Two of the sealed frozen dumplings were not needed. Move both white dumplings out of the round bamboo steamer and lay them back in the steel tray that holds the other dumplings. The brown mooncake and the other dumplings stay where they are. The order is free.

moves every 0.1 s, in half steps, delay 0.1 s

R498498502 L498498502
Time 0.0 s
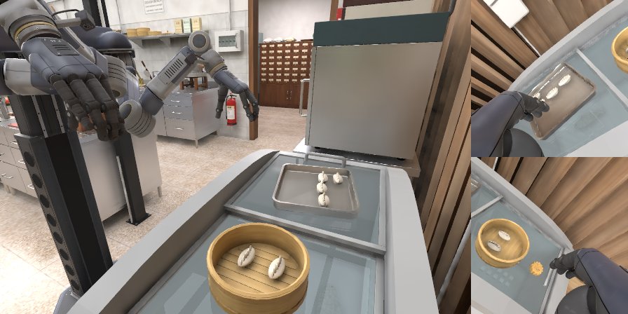C522 R438531355500600500588500453096t515488623i521606624m504606625r487607622l472604602e411518430 L496550446500600499410501544096t515512623i521394624m504394625r487393622l472396602e419549443

Lm500502500
Li498500500m500519499r500511501l500502501
Li496500500m500544485r500542494l502524507
Li495500500m502556462r502564467l506554496
Lm502542456r503552448l507562468
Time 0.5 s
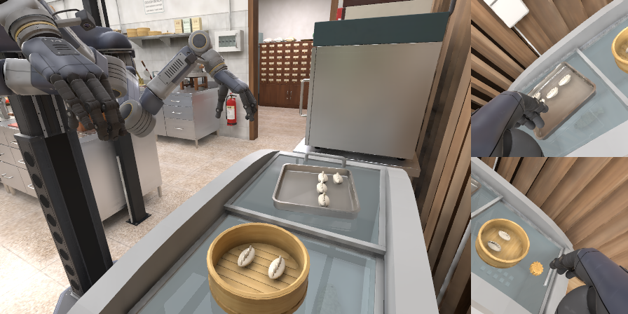C522 R438531355500600500588500453096t515488623i521606624m504606625r487607622l472604602e411518430 L496550446500600499410501544086t515512623i518395624m504427618r487421620l473410608e419549443

Li498500500m502519468r502525456l504539454
Ll502512462
Lm500501494r500500495l500500484
Lt500499500i500501500m500500495r500499495l501499494
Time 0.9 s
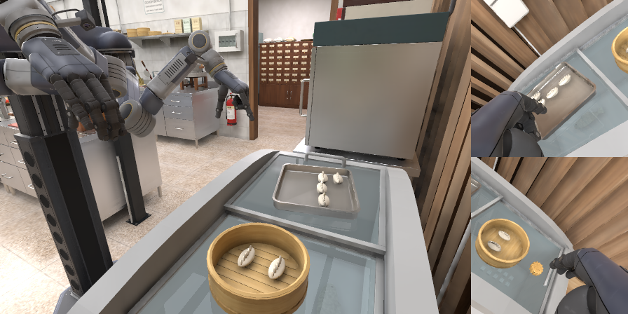C522 R438531355500600500588500453096t515488623i521606624m504606625r487607622l472604602e411517430 L496550446500600499410501544071t515512623i516395624m506457578r490461571l479461562e419549443

L500498482498500500500t500491501i499509501
L503496456496500502500t500487501i500512501
L503494430494500501500t500485501i500515501
L505492410492498501500t500487500i500514500
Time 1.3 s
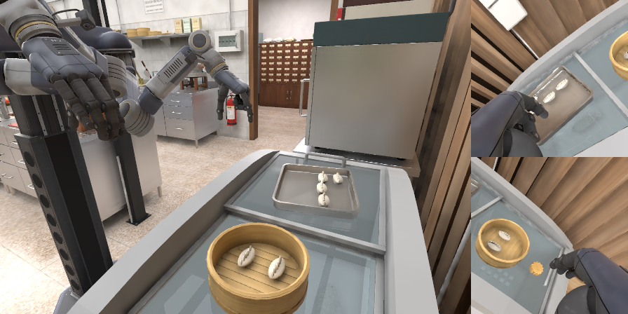C522 R438531355500600500588500453096t515488623i521606624m504606625r487607622l472604602e411517430 L497549437499600496410501544053t515500624i515407625m506457574r490460567l479461559e418548442

L506490400492498503500t500487500i500513500
L508490398492498503500t500497500i500502500e503486494
L508490400490498503500t500488500i500510500m500500499r500500498l500500499e516496506
R498500502 L508492402490498503500t500497500i500504500m501500500r500500499l500501500e519494506
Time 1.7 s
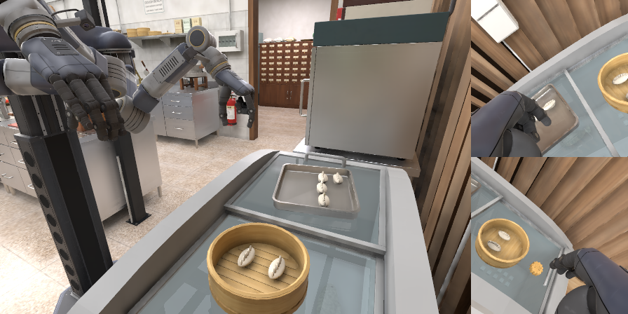C522 R438531354500600500588500453096t515488623i521606624m504606625r487607622l472604602e411517430 L498548417497600491409501542038t515490624i515417625m506457574r490460567l479461559e417545440

L508492400490498503500t500496500i500505500m500500501e521488506
L508492400490498501500t500499500i500504500m500500501l500500501e525484507
L508492402490500501500t500487498i501515498m500500498r500500498l500499499e526474503
L508492400490500503500t500498500i500499500m500499500r500500501l500499500e530462501
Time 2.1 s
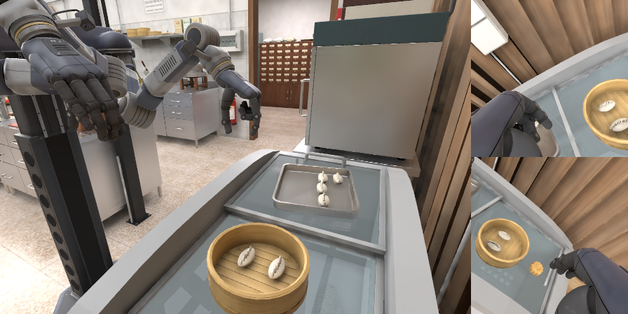C522 R438531354500600500588500453096t515488623i521606624m504606625r487607622l472604602e411518430 L500546392495598483409502541025t515483624i515428625m506457574r490460565l478461559e423541441

L508490404492498501500m500500501r500500501e534454502
L507492410m500500501e536448506
L506492424
L504494442498500500500
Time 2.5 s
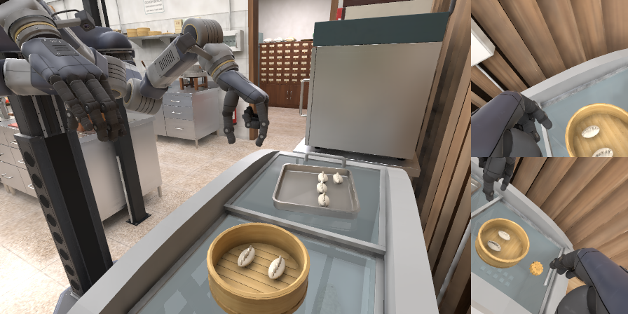C522 R438531354500600500588500453096t515488623i521606624m504606625r487607622l472604602e411518430 L502545372494598481409502540028t515483624i515423625m506457574r490460566l478460559e429529441

L502494464
R498498502
hold
hold
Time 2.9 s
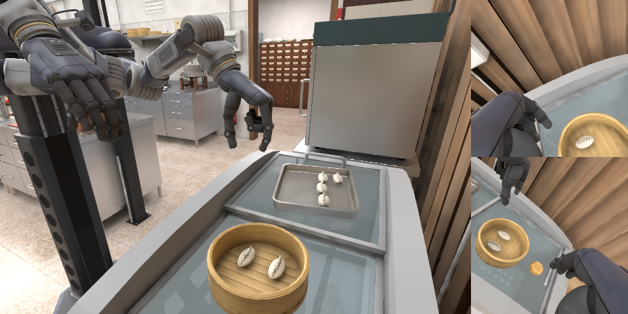C522 R438531354500600500588500453096t515488623i521606624m504606625r487607622l472604602e411518430 L503544367494598480409502540028t515483624i515423625m506457574r490460566l478460559e431523441

hold
hold
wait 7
R498502502 L498502502
R498510502e500512498 L498510504e504508502
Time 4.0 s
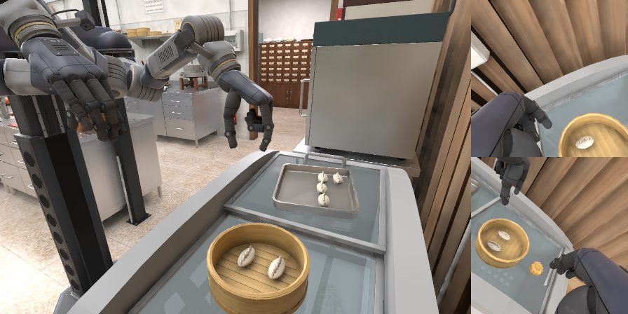C522 R438531354500600500588500453096t515488623i521606624m504606625r487607622l472604602e411518430 L503545366494598480409502541028t515483624i515423625m506457574r490460566l478460559e431523441

R498522502e500526498 L498522504e504522502
R498534502e500538498 L498534502e502532500
R500542502e500546498 L498542502e502540500
R500552502e500552498 L496552502e502548502
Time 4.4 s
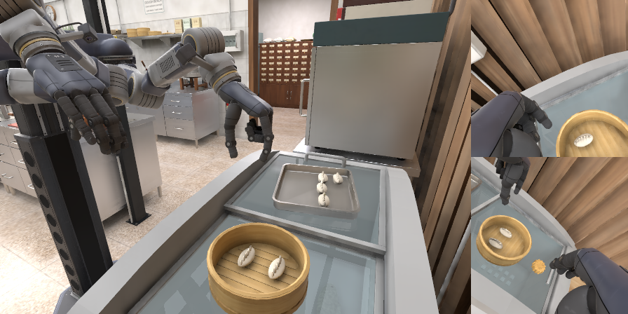C522 R438537354500600500588500453096t515488623i521606624m504606625r487607622l472604602e411523430 L503551367494598480409502540028t515483624i515423625m506457574r490460566l478460559e431528441

R498556502e500554500 L496556504e502550502
R496544502e500544500 L498544504e502540502
R498538502e500538498 L498536502e504534500
R498538502e500542498 L498536502e504536500
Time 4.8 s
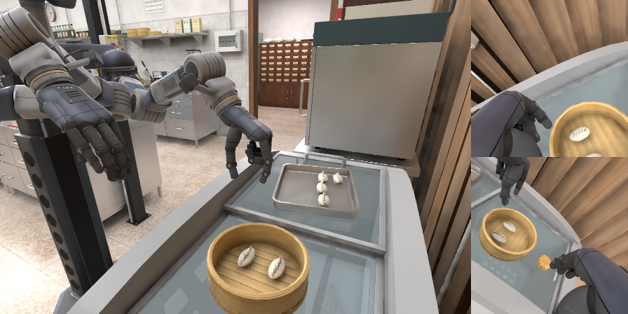C522 R438549354500600500588500453096t515488623i521606624m504606625r487607622l472604602e411534430 L503562367494598480409502541028t515483624i515423625m506457574r490460566l478460559e431539441

R498542502e500546498 L498542504e504540502
R498538500e500542498 L498540504e504536500
R498538502e500538498 L498538504e502534500
R498534502e500536498 L498532502e502532500
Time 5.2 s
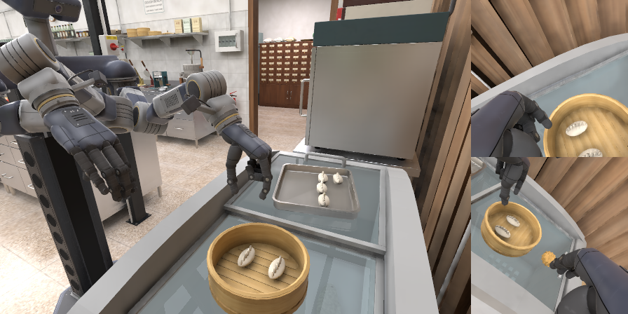C522 R438558354500600500588500453096t515488623i521606624m504606625r487607622l472604602e411543430 L503571367494598480409502540028t515483624i515423625m506457574r490460566l478460559e431549441

R498536502e500540498 L496536502e504534500
R498538502e500542498 L498538502e504536502
R500540502e500542498 L498540504e504538502
R500536502e500538498 L498534504e504532500
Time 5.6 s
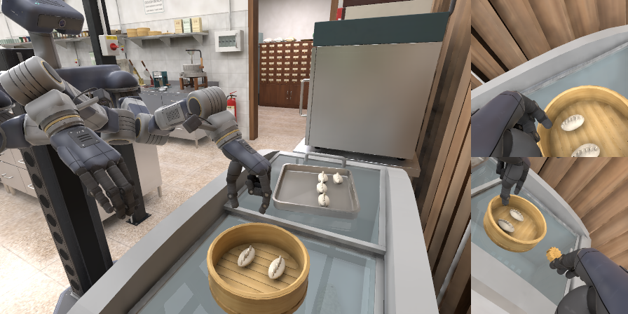C522 R438568354500600500588500453096t515488623i521606624m504606625r487607622l472604602e411554430 L503581367494598480409502541028t515483624i515423625m506457574r490460566l478460559e431560441

R498532502e500536498 L498532502e502530500
R498528502e502534496 L498528502e504528500
R498518500e502524496 L498520502e504520502
R498506500
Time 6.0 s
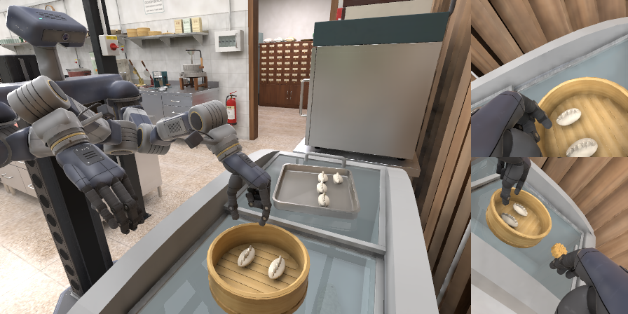C522 R438574354500600500588500453096t515488623i521606624m504606625r487607622l472604602e411560430 L503587367494598480409503541028t515483624i515423625m506457574r490460566l478460559e431565441

hold
hold
hold
hold
R497500470509500491500
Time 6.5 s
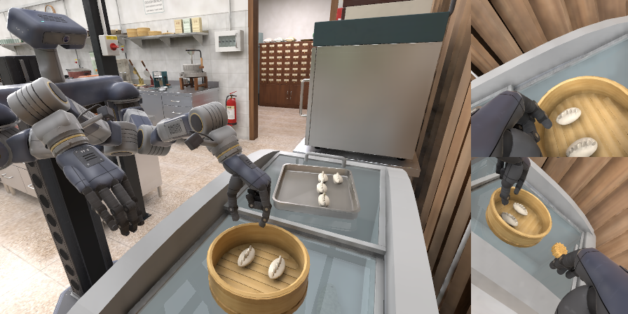C522 R438574354500600500588500453096t515488623i521606624m504606625r487607622l472604602e411561429 L503587367494598480409502541028t515483624i515423625m506457574r490460566l478460559e431566441

R494500437518498482500
R498502417525498476500
R507502414525498474500 L496502498
R517500417525498474500e498462399 L494516483
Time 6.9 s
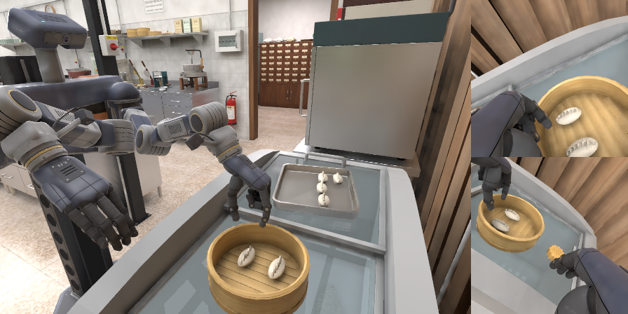C522 R439574341513598514588495454096t515488623i521606624m504606625r487607622l472604602e414553410 L503588366494598480409502541028t515483624i515423625m506457574r490460566l478460559e431566441

R524500426525500474500e491468409 L491530469
R526500438520500478500e488480424 L493542471498498500500
R525502454514500483500 L496550481
R514500477507500491500 L497550492
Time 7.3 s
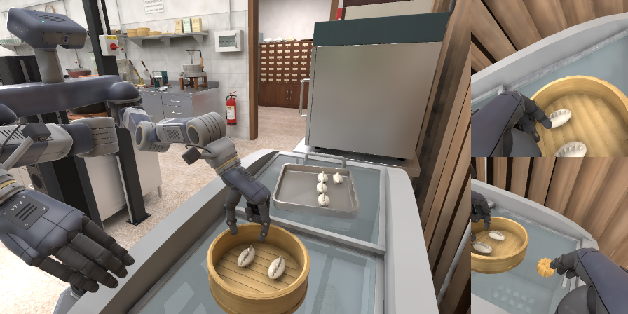C522 R444575327528591530588488453096t515488623i521606624m504606625r487607622l472604602e412548395 L502594361494598480408503540028t515483624i515423625m506457574r490460566l478460559e431563441

L498544500
L498536504
L495530506
L495522506
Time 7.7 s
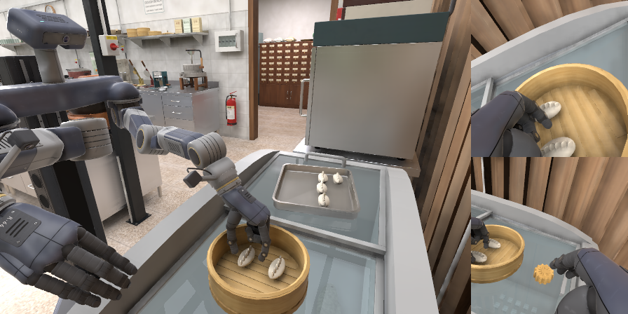C522 R446575324532589533587486453096t515488623i521606624m504606625r487607622l472604602e411547391 L502605359494598479408503540028t515483624i515423625m506457574r490460566l478460559e431567442

L496518504
hold
hold
hold
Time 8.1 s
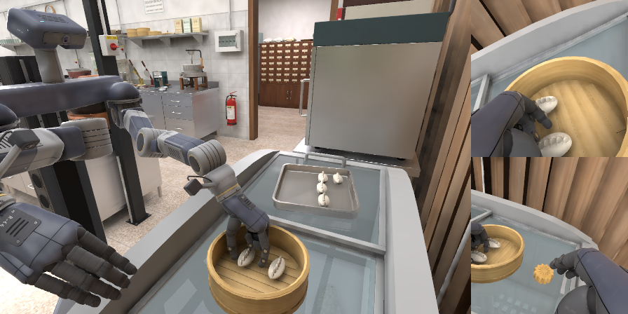C522 R446575324532589532587486453096t515488623i521606624m504606625r487607622l472604602e411547392 L501607359494598479408503540029t515483624i515423625m506457574r490460566l478460559e431568442

hold
hold
R500498504
Lt500501500
hold
R500498504
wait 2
R498498502 Lt500495500i500505500
hold
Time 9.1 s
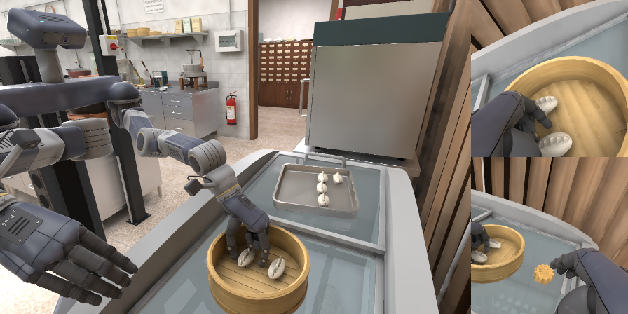C522 R446575324532589532587486453096t515488623i521606624m504606625r487607622l472604602e411547392 L502608359494598479408503540029t515484624i515423625m506457574r490460566l478460559e431568442

Li500505500
Lt500495500i500505500
Li500505500
Lt500495500i500505500
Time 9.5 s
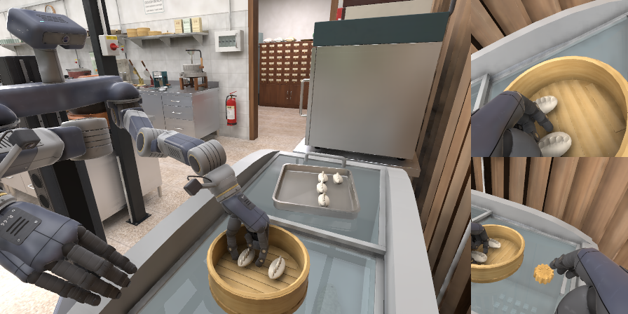C522 R446575324532589532587486453096t515488623i521606624m504606625r487607622l472604602e411547392 L501607359494598479408503540022t515480625i515429625m506457574r490460566l478460559e431568442

Lt500495500i500505500
Lt500495500i500505500
Lt500494500i500505500
Lt499494500i500505500
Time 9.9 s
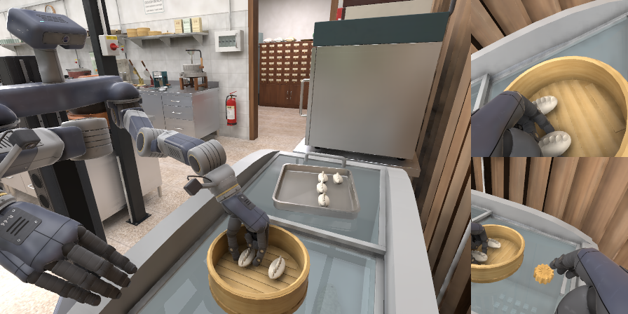C522 R446575324532589532587486453096t515488623i521606624m504606625r487607622l472604602e411547392 L501607359494598479408503540016t516477625i516435626m506457574r490460566l478460559e431568442

Lt499494500i500506500
Lt499495499i500504499r500500499
Lt500493498i501506498m500500497r500500497l501500498
hold
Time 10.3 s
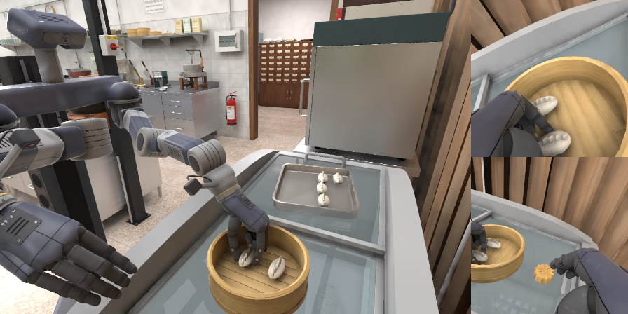C522 R446575324532589532587486453096t515488623i521606624m504606625r487607622l472604602e411547392 L501607359494598479408503540014t515476625i515437626m506457574r490460566l478460559e431568442

L498490504t500489498i501508498m500500497r500500497l501500497
L498464504m500500497r500500497
L501432508m500500497l500500498
R498496504 L502412516
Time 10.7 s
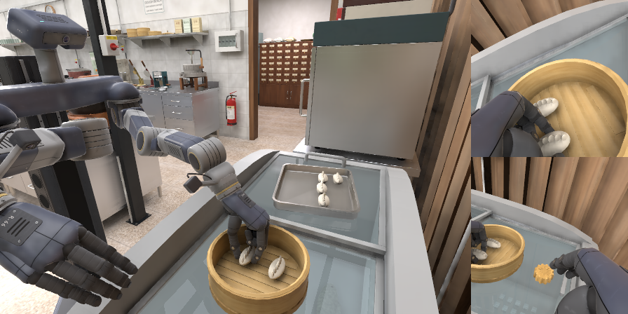C522 R446575324531589532587486453096t515488623i521606624m504606625r487607622l472604602e411547392 L502604359494598479408503540011t515474625i515438626m507456571r490460563l479460556e431566441

L511416529t501492498m500500497r500499498l500499498
L520442544
L520472542
L510492523
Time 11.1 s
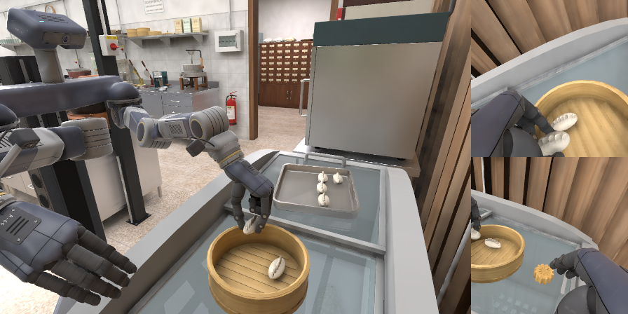C522 R446574324532589532587486453096t515488623i521606624m504606625r487607622l472604602e411547392 L505588365494598479408503540010t515473624i515438626m507456567r490459560l479459554e433562442

Lr500499499
L496498504
hold
hold
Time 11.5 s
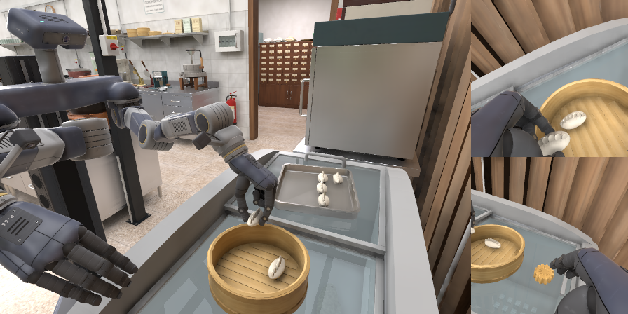C522 R446575324532589532587486453096t515488623i521606624m504606625r487607622l472604602e411547392 L506587366494598479408503540010t515473624i515439626m507456567r490459559l479459554e433563442

L517498534492496499500
L535496568482492498500
L545498587478490496500
L547496593476488496500
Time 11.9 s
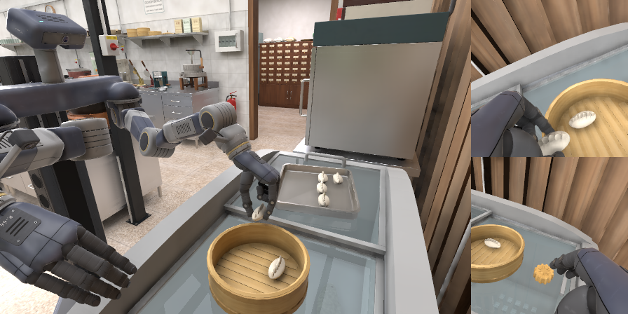C522 R446575324532589532587486453096t515488623i521606624m504606625r487607622l472604602e411547392 L511587375496595471407507536010t515473624i515439626m507456567r490459559l479459554e433576445

L548496595478488498500e507548525
L549496593486488499500e514526524
L549496590500490500500e528502525
L551498588512492503500e537482528
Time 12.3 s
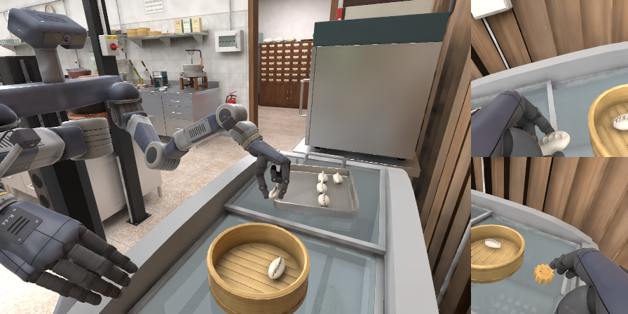C522 R446574324532589532587486453096t515488623i521606624m504606625r487607622l472604602e411547392 L523586395501591459404513526010t515473624i515439626m507456567r490459559l479459554e436583450

L551498586518494504500
L549500586518494504500
L548504583518494504500
L544506577516494504500
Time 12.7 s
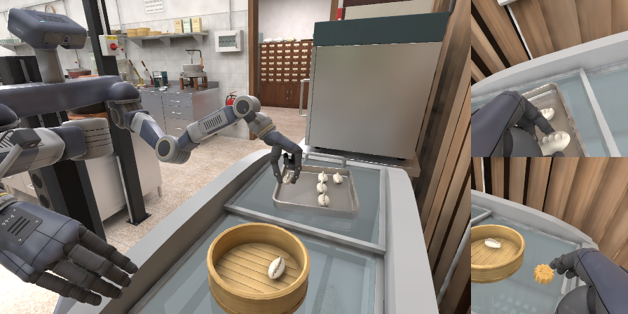C522 R446575324532589532587486453096t515488623i521606624m504606625r487607622l472604602e411547392 L533587412500595468403508523010t515473624i515439626m507456567r490459559l479459554e443579455

L536514562512496503500
L524518545508498501500
L512512523504498500500
L501502508
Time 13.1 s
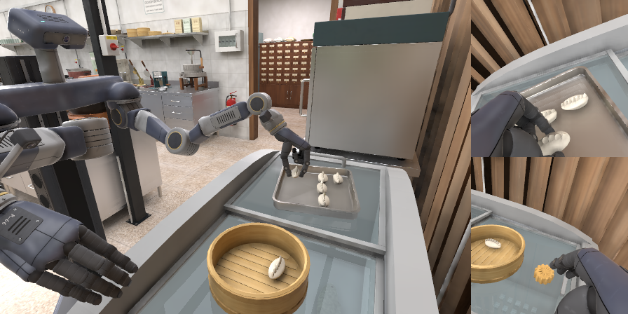C522 R446574324532589532587486453096t515488623i521606624m504606625r487607622l472604602e411547392 L542590426498597477402503520010t515473624i515439626m507456567r490459559l479459554e449575462

hold
hold
hold
hold
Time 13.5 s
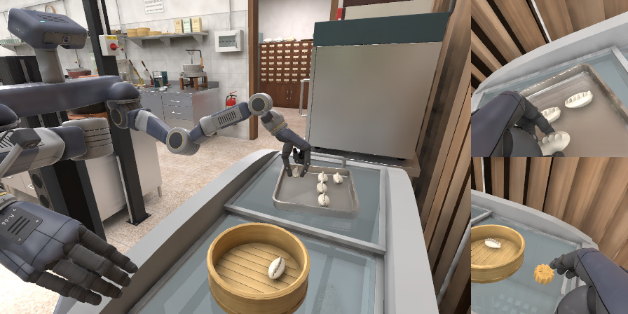C522 R446575324532589532587486453096t515488623i521606624m504606625r487607622l472604602e411547392 L542590426498598478402503520010t515473624i515439626m507456567r490459559l479459554e449575462

L498498500
hold
L498498500
hold
L498498502
hold
L498508502
L498528502
L498542502
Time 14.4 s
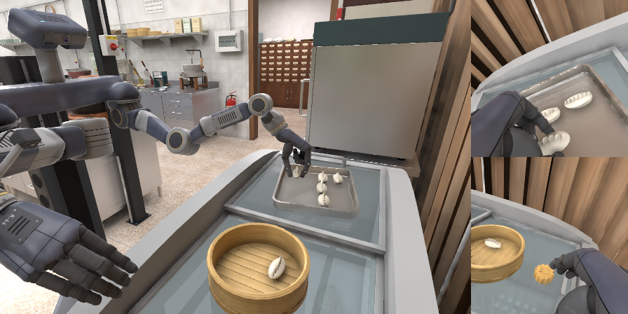C522 R446575324532589532587486453096t515488623i521606624m504606625r487607622l472604602e411547392 L542591426499598478402503520010t515473624i515439626m507456567r490459559l479459554e449575462

L498542502
L498532502
L498522502
L498514502
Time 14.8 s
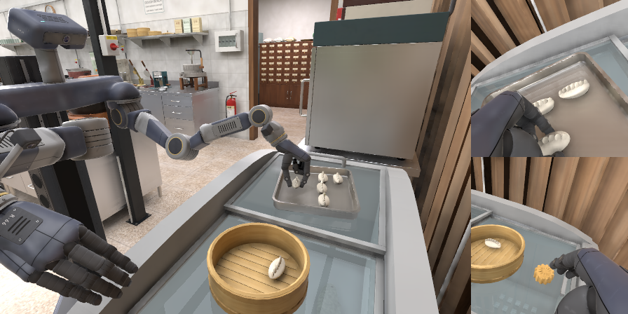C522 R446575324531589532587486453096t515488623i521606624m504606625r487607622l472604602e411547392 L542600426498598478402503520010t515473624i515439626m507456567r490459559l479459554e448581463

hold
hold
hold
Lt501494499
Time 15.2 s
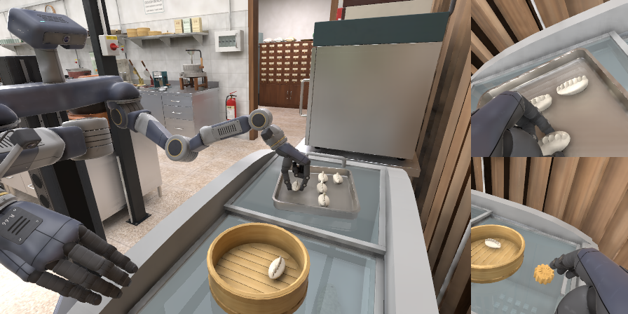C522 R446575324532589532587486453096t515488623i521606624m504606625r487607622l472604602e411547392 L542602426498598478402503520010t515473624i515439626m507456567r490459559l479459554e448582463

hold
Ri499500500m500493500r500499500
Ri497500500m500467494r500480501l501492504
Ri495500500m501444473r501448487l503463506
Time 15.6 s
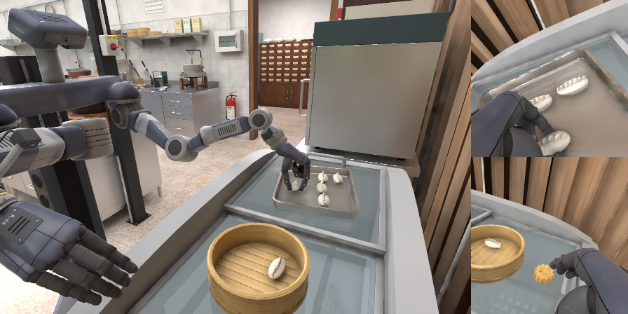C522 R446575324532589532587486453096t515488623i521606624m504605625r487607622l472604602e411547392 L542602426499598478402503520010t516473625i515439625m507456567r490459559l479459554e448582463

Ri495500500m502448457r502437457l507439486
Rm502471460r502457447l506445457
Rm501491477r502485460l505473453
Rm501498491r501498486
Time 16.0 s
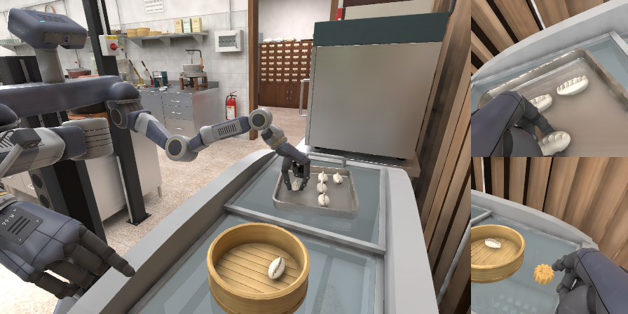C522 R446575324532589532587486453072t515488623i516605624m506545586r489541584l478543590e411547392 L542602426499598478402503520010t516473625i515439625m507456567r490459559l479459554e448582463

Rm500500494r500500498l500501493
Rm500500496r500500498l500500498
Rr500500498l500500498
R504500502t500504501i500491502r500500497 Lt501494499i501505499
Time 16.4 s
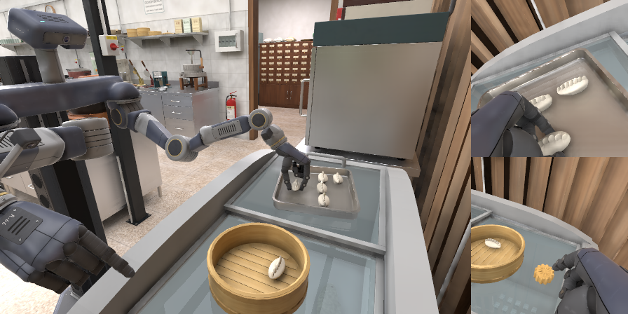C522 R446575324532589532587486453072t515488623i515605624m506544575r490540569l479539562e411547392 L542602426499598478402503520010t516473625i515439625m507456567r490459559l479459554e448582463

R527502511t500512502i500483502 Lt500498500i500502500
R554506520t500511501i500484501 L498494502t500501500i500499500
R574510526t500513500i500489500 L498476502t500502500i500498500
R583512529t500510500i500489500 L497452506t500503500i500497500
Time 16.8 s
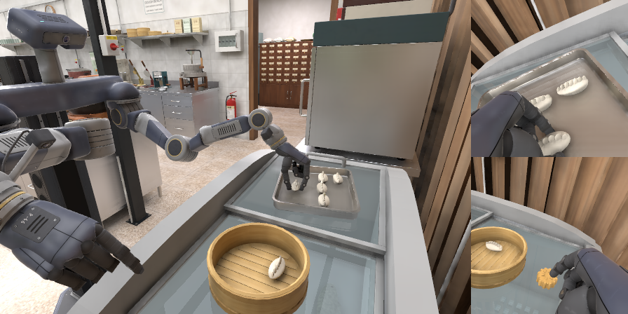C522 R455576327531589533587487453052t515499625i515589626m506543574r490540567l479539560e412549395 L542601426498598478402503520012t516475625i515438626m507456567r490459559l479459554e448580463

R585514529500502498500t500511500i500490500e504506521 L492430521496500498500t500504500i499496500
R585516529t500512500i500496500 L486422541490500497500t500506500i500491500m500500502r500500502l500501502
R585516531t500505500 L477434566484498496500t500503500l500502503
R583520529t500507500i500491499m500500499r500501499l500500499 L473448584481498494500t500501500m500500502e495520508
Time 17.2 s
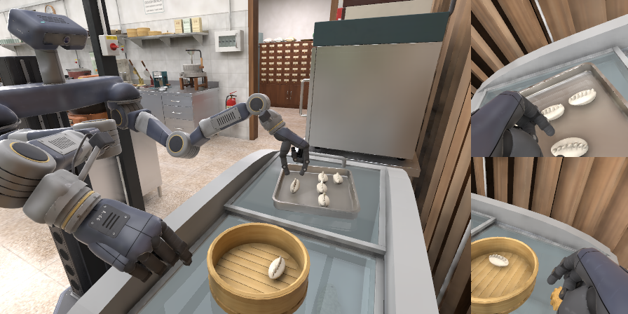C522 R472579332532589533587486452036t515510625i515579626m506543574r490540567l479539560e413550399 L541588431500597475402505519018t516478625i515433626m507456567r490459560l479460554e449578463

R583522529t500501500i500497500m500501500l501500500 L473466588479500494500m500500506r500500502l501501503
R584526527t500503500m500500501 L473474582480500496500
R582528527m500500501l500500501 L477482568484500496500r500500502
R576528524 L483486549488500497500t499499500r500500502l500500501
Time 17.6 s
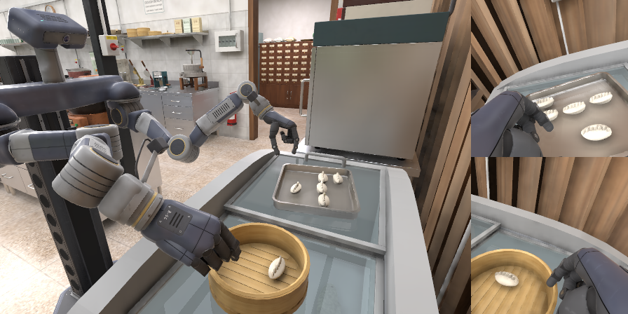C522 R494585339532589533587487453030t515515625i515577625m506544574r490541566l479539559e413555397 L535578450505591459402513517022t516479625i515427626m507457573r490459563l479461558e448584466

R564522519 L491492525l500500501
R547518515 L495496508r500500502
R523510506 L496498500
Lr500501501
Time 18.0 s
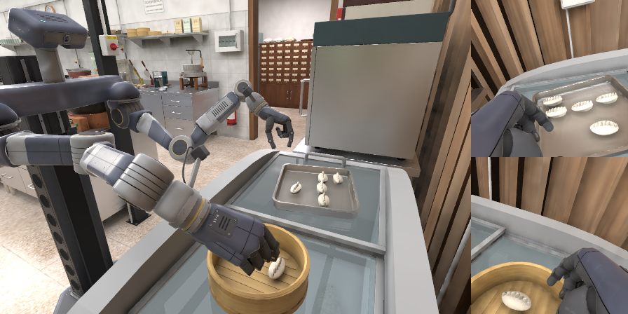C522 R507590343532589533587487453029t515516625i515577626m506543575r490541566l478539560e412557391 L534577455506589455402515516022t515479625i515427626m507456574r490459565l479461559e449584467

R496498500 Lr500501501
hold
hold
R496498500502500500500
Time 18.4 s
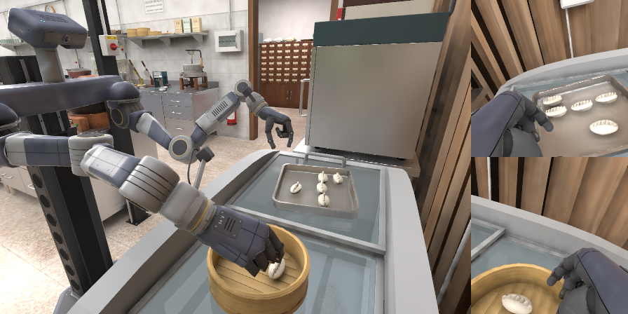C522 R507590343532589532587486452029t515516625i515577626m506543575r490541566l478539560e412557391 L534577455506589456402514516022t515479625i515427626m507456574r490460566l479461559e449584467

R503510508
R518528522
R527542531
R525548529
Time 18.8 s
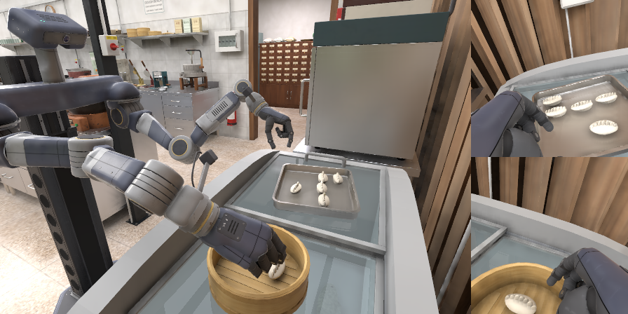C522 R509593345532589533587487452029t515516625i515577626m506543575r490541566l478539560e412558390 L534577455506589456402514516022t515479625i515427626m507456574r490460566l479461559e449584467

R520546524
R512540517
R505532513
R501524508
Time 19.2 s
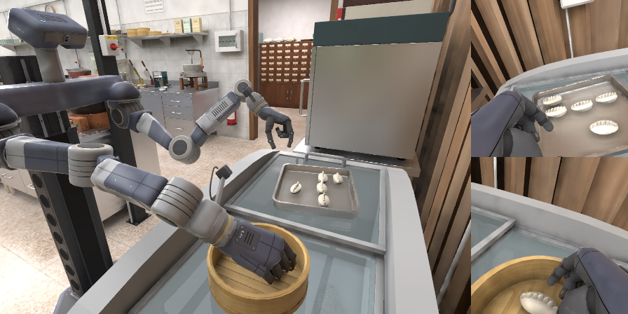C522 R515604350532589533587487452029t515516625i515577626m506543575r490541566l478539560e411563388 L534577455506589456402514516022t515479625i515427626m507456574r490460566l479461559e449584467

R499514506
R498504504
hold
hold
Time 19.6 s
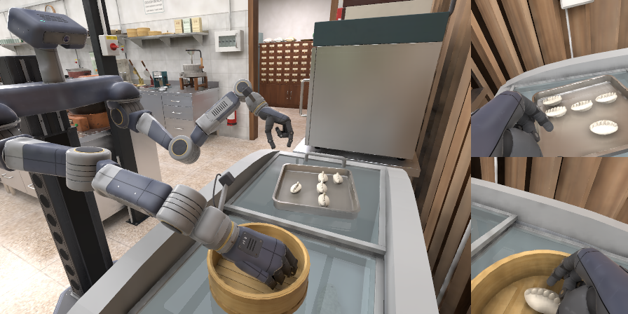C522 R516607351532589533587487452029t516516625i515577626m506543575r490541566l478539560e410564386 L534577455506589456402515516022t515479625i515427626m507456574r490460566l479461559e449584467

Rt499505500i500496500
Ri500495500
Ri500495500
Rt499505500i500495500
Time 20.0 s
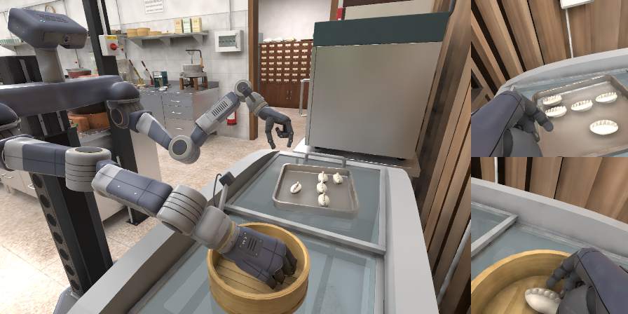C522 R516607351532589533587487452024t516520625i515573626m506543575r490541566l478539560e410564386 L534577455506589456402514516022t515479625i515427626m507456574r490460566l479461559e449584467

Rt499505500i500495500
Rt499505500i500494500
Rt499505500i500494500
Rt499506500i500497500
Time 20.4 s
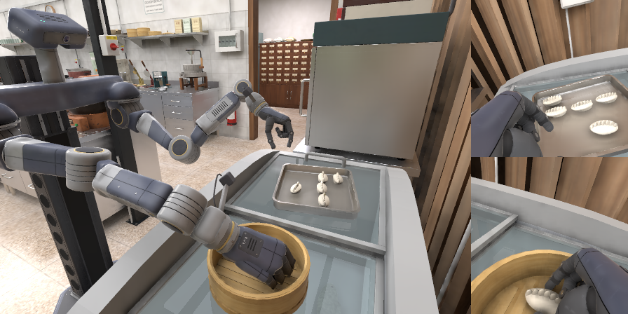C522 R516607351532589533587487452018t516523625i515568626m506543575r490541566l478539560e410564386 L534577455506589456402514516022t515479625i515427626m507456574r490460566l479461559e449584467

Rt499505499i500496499m500500499l501500499
Rt500507498i501494498m500500497r500500497l501500497
R494498501
R494476501t500508498i501492498m500500497r500500497
R496448502t499506499i500494499m500500497r500500497l500500498
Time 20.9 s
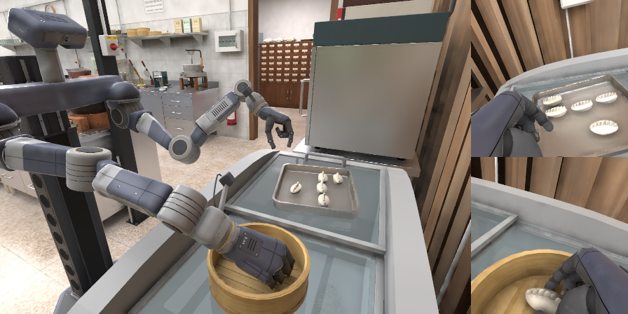C522 R516607351532589533587487452015t516525624i516567625m506544572r490541563l479539557e410563387 L534577455506589456402514516022t515479625i515427626m507456574r490460566l479461559e449584467

R499420510t500506499m500500497
R502412520m500500497r500501498l500501498
R508432535
R511460545
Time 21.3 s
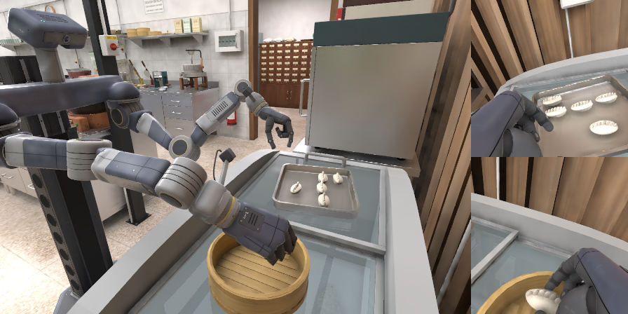C522 R517592353532589533587486452015t515525624i515566625m506544569r490541561l479539555e411557388 L534577455506589456402514516022t515479625i515427626m507456574r490460566l479461559e449584467

R507482533
hold
R494498499
hold
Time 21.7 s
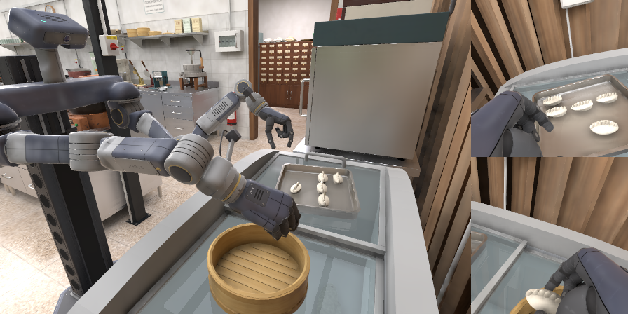C522 R520587359532589533587487452014t515525624i515565625m506544568r490541560l479540555e412555391 L534577455506589456402514516022t515479625i515427626m507456574r490460566l479461559e449584467

hold
hold
hold
R490500501
hold
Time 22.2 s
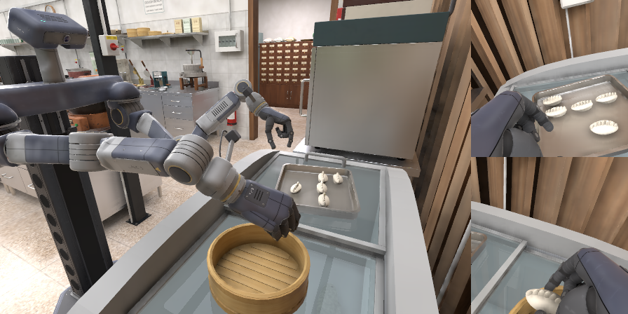C522 R519587359532589533587487452014t515526624i515565625m506544568r490541560l479540555e412555392 L534577455506589456402514516022t515479625i515427626m507456574r490460566l479461559e449584467

R494498503
hold
hold
R505494529497500494500t502506499e506500535 Le500500500
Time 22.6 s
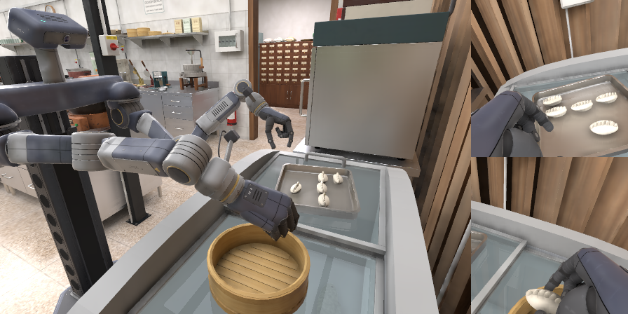C522 R519587359532589533587487452014t515526624i515565625m506544568r490541560l479540555e412555393 L534577455506589456402514516022t515479625i515427626m507456574r490460566l479461559e449584467

R516492560493500489500
R522494583491502487500
R525494587490502485500
R527498587490502483500
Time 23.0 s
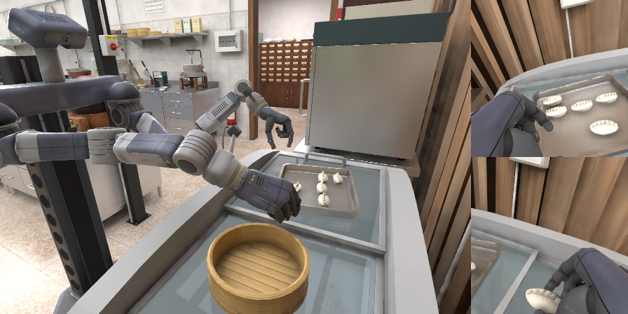C522 R525586375541587528585475453014t516526624i515565625m506544568r490541560l479540555e414558411 L534577455506589456402514516022t515479625i515427626m507456574r490460566l479461559e449584467

R527498585492502481500
R529502585492502483500
R530506583492504483500e494520540
R528508579493502487500e496516522
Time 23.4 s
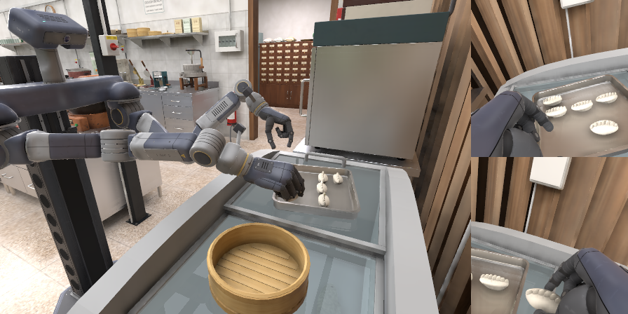C522 R532586391551583522580463453014t516526624i515565625m506544568r490541560l479540555e413562421 L534577455506589456402514516022t515479625i515427626m507456574r490460566l479461559e449584467

R527508571495500491500e498508502
R521508554
R514506542
R506502521
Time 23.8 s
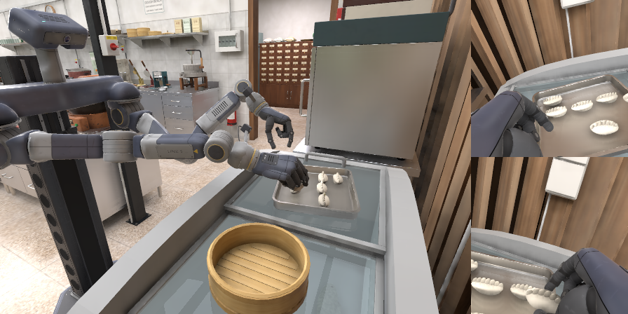C522 R539588407555581519578457454014t516526624i515565625m506544568r490541560l479540555e412564423 L534577455506589456402514516022t515479625i515427626m507456574r490460566l479461559e449584467

hold
hold
hold
R494498499
R494502499
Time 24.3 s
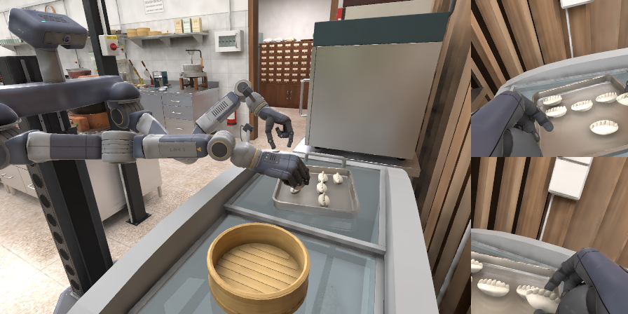C522 R539588407555581519578457454014t516526624i515565625m506544568r490541560l479540555e413564422 L534577455506589456402514516022t515479625i515427626m507456574r490460566l479461559e449584467

R494518499
R494536499
R494542497
R494536497
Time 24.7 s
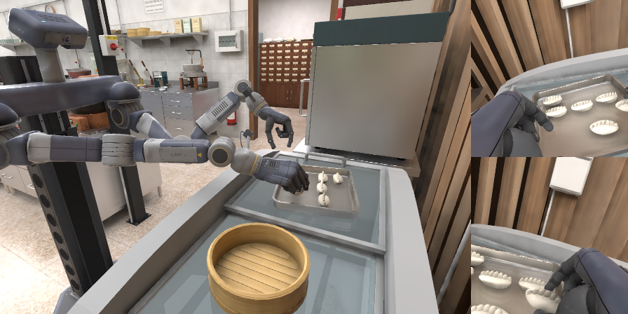C522 R539594407555581519578457454014t516526624i515565625m506544568r490541560l479540555e413566421 L534577455506589456402514516022t515479625i515427626m507456574r490460566l479461559e449584467

R494526499
R494516499
R492510499
hold
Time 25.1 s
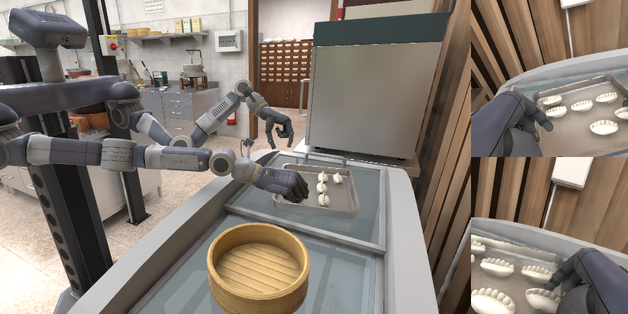C522 R539600407555581519578457454014t516526624i515565625m506544568r490541560l479540555e412569420 L534577455506589456402514516022t515479625i515427626m507456574r490460566l479461559e449584467

hold
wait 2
R494494497t499505499
R494494495
hold
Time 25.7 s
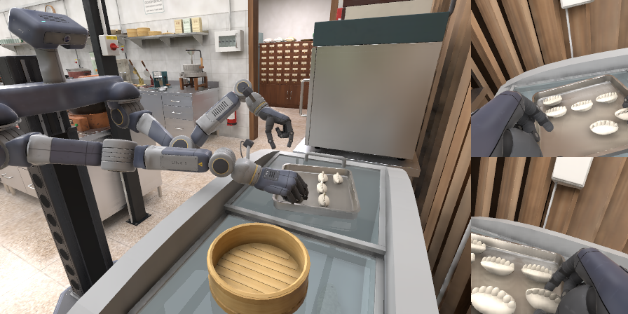C522 R539600407555581519578457454014t516526624i515565625m506544568r490541560l479540555e412570420 L534577455506589456402514516022t515479625i515427626m507456574r490460566l479461559e449584467

hold
hold
Rt501503500i500498500
Rt501500500i500499500
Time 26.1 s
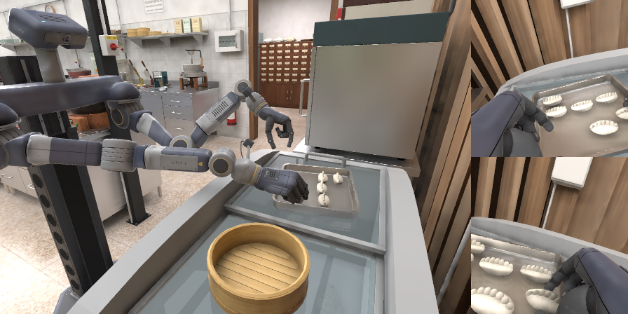C522 R539600407555581519578457454014t515526624i515565625m506544568r490541560l479540555e412570420 L534577455506589456402514516022t515479625i515427626m507456574r490460566l479461559e449584467

Rt500498500i500501500
Rt500497500i500503500
Rt500496500i500504500
Ri500505500m500500501r500500501l500500501
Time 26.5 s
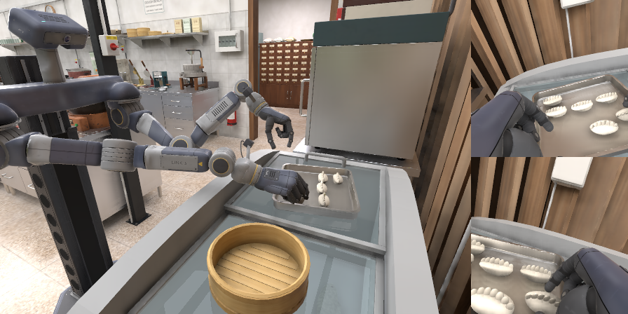C522 R539600407555581519578457454018t515523625i515569626m506544568r490541560l479540555e412570420 L534577455506589456402514516022t515479625i515427626m507456574r490460566l479461559e449584467

Rm500500502r500500502
hold
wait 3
Rt499498500
R492486499
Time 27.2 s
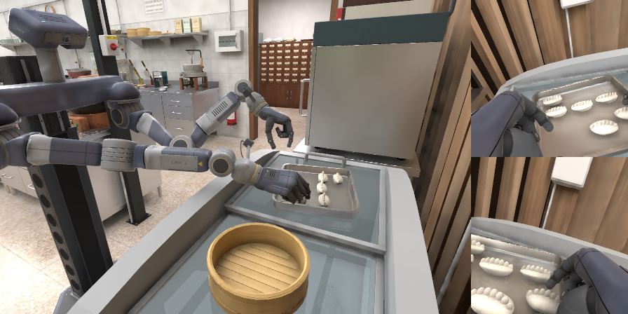C522 R539599407555581519578457454021t515522625i515572626m506544570r490541562l478540556e412570420 L534577455506589456402514516022t515479625i515427626m507456574r490460566l479461559e449584467

R490464501
R478440502500502498500t500500499m500500502r500499501l500500501
R459428504498504496500t500501500m500500503r500500502l501499503
R443428504497504494500e471490589
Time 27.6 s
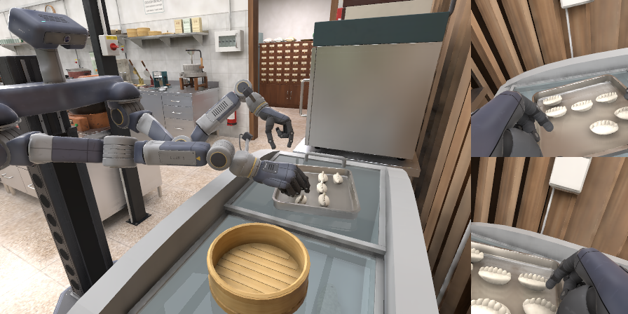C522 R536591407556581518577457453022t515520624i515572626m506543571r490541563l478540556e410567431 L534577455506589456402514516022t515479625i515427626m507456574r490460566l479461559e449584467

R427438503495506489500m500500502r500500502
R417452502495506487500m500500502l500500501
R416462499495506487500r500499501l500500501
R424468498495506489500r500499501
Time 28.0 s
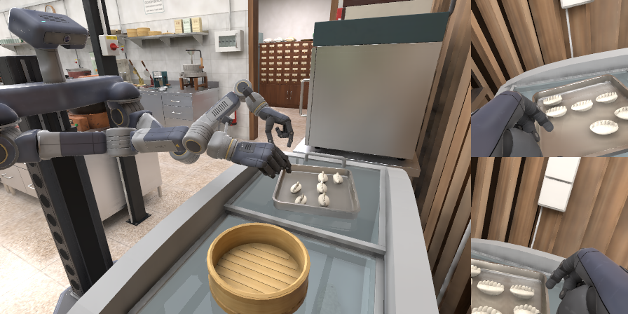C522 R521578408564576513571449452022t515521625i515572626m506543573r490541565l479539559e401570450 L534577455506589455402514516022t515479625i515427626m507456574r490460566l479461559e449584467

R438476500495506491500
R456484499497504494500e475516526
R478492500e491502511
Re500500500
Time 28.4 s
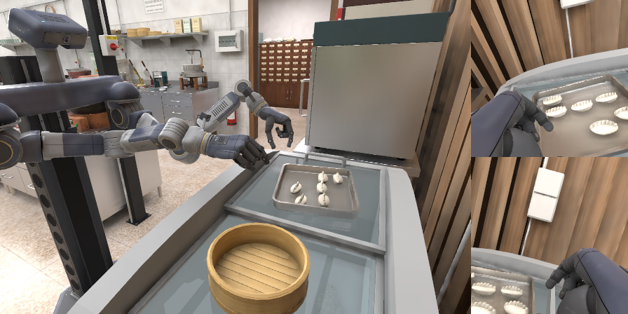C522 R510573408569572509566443451022t515521625i515572626m506543574r490540566l479539559e395574457 L534577455506589455402514516022t515479625i515427626m507456574r490460566l479461559e449584467

hold
hold
hold
hold
R500500498
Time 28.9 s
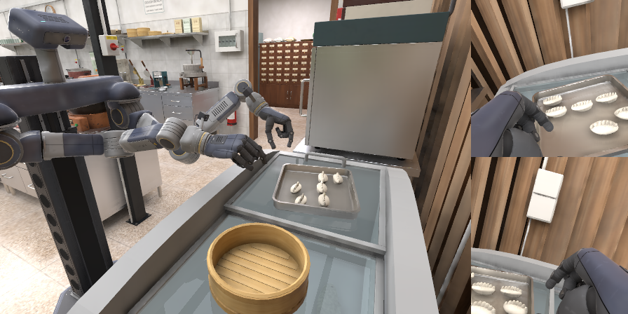C522 R510573408568573509566444451022t515521625i515572626m506543574r490540566l479539559e395574457 L534577455506589456402514516022t515479625i515427626m507456574r490460566l479461559e449584467

hold
hold
hold
hold
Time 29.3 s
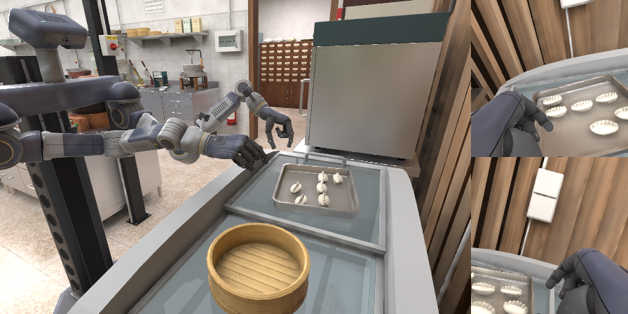C522 R510574408568573509566444451022t515521625i515572626m506543574r490540566l479539559e395574457 L534577455506589456402514516022t515479625i515427626m507456574r490460566l479461559e449584467

hold
hold
hold
hold
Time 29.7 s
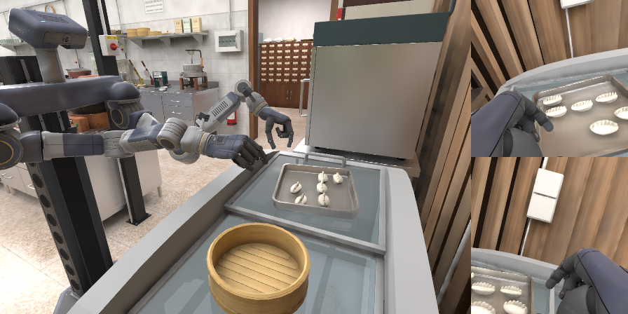C522 R510574408568573509566444451022t515521625i515572626m506543574r490540566l479539559e395574457 L534577455506589456402514516022t515479625i515427626m507456574r490460566l479461559e449584467

hold
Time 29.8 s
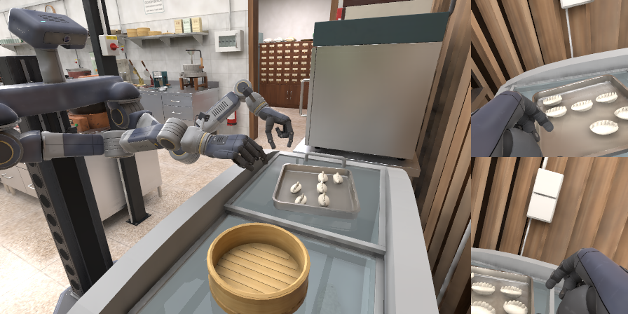C522 R510574408568573509566444451022t515521625i515572626m506543574r490540566l479539559e395574457 L534577455506589456402514516022t515479625i515427626m507456574r490460566l479461559e449584467

hold
hold
hold
hold
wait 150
done
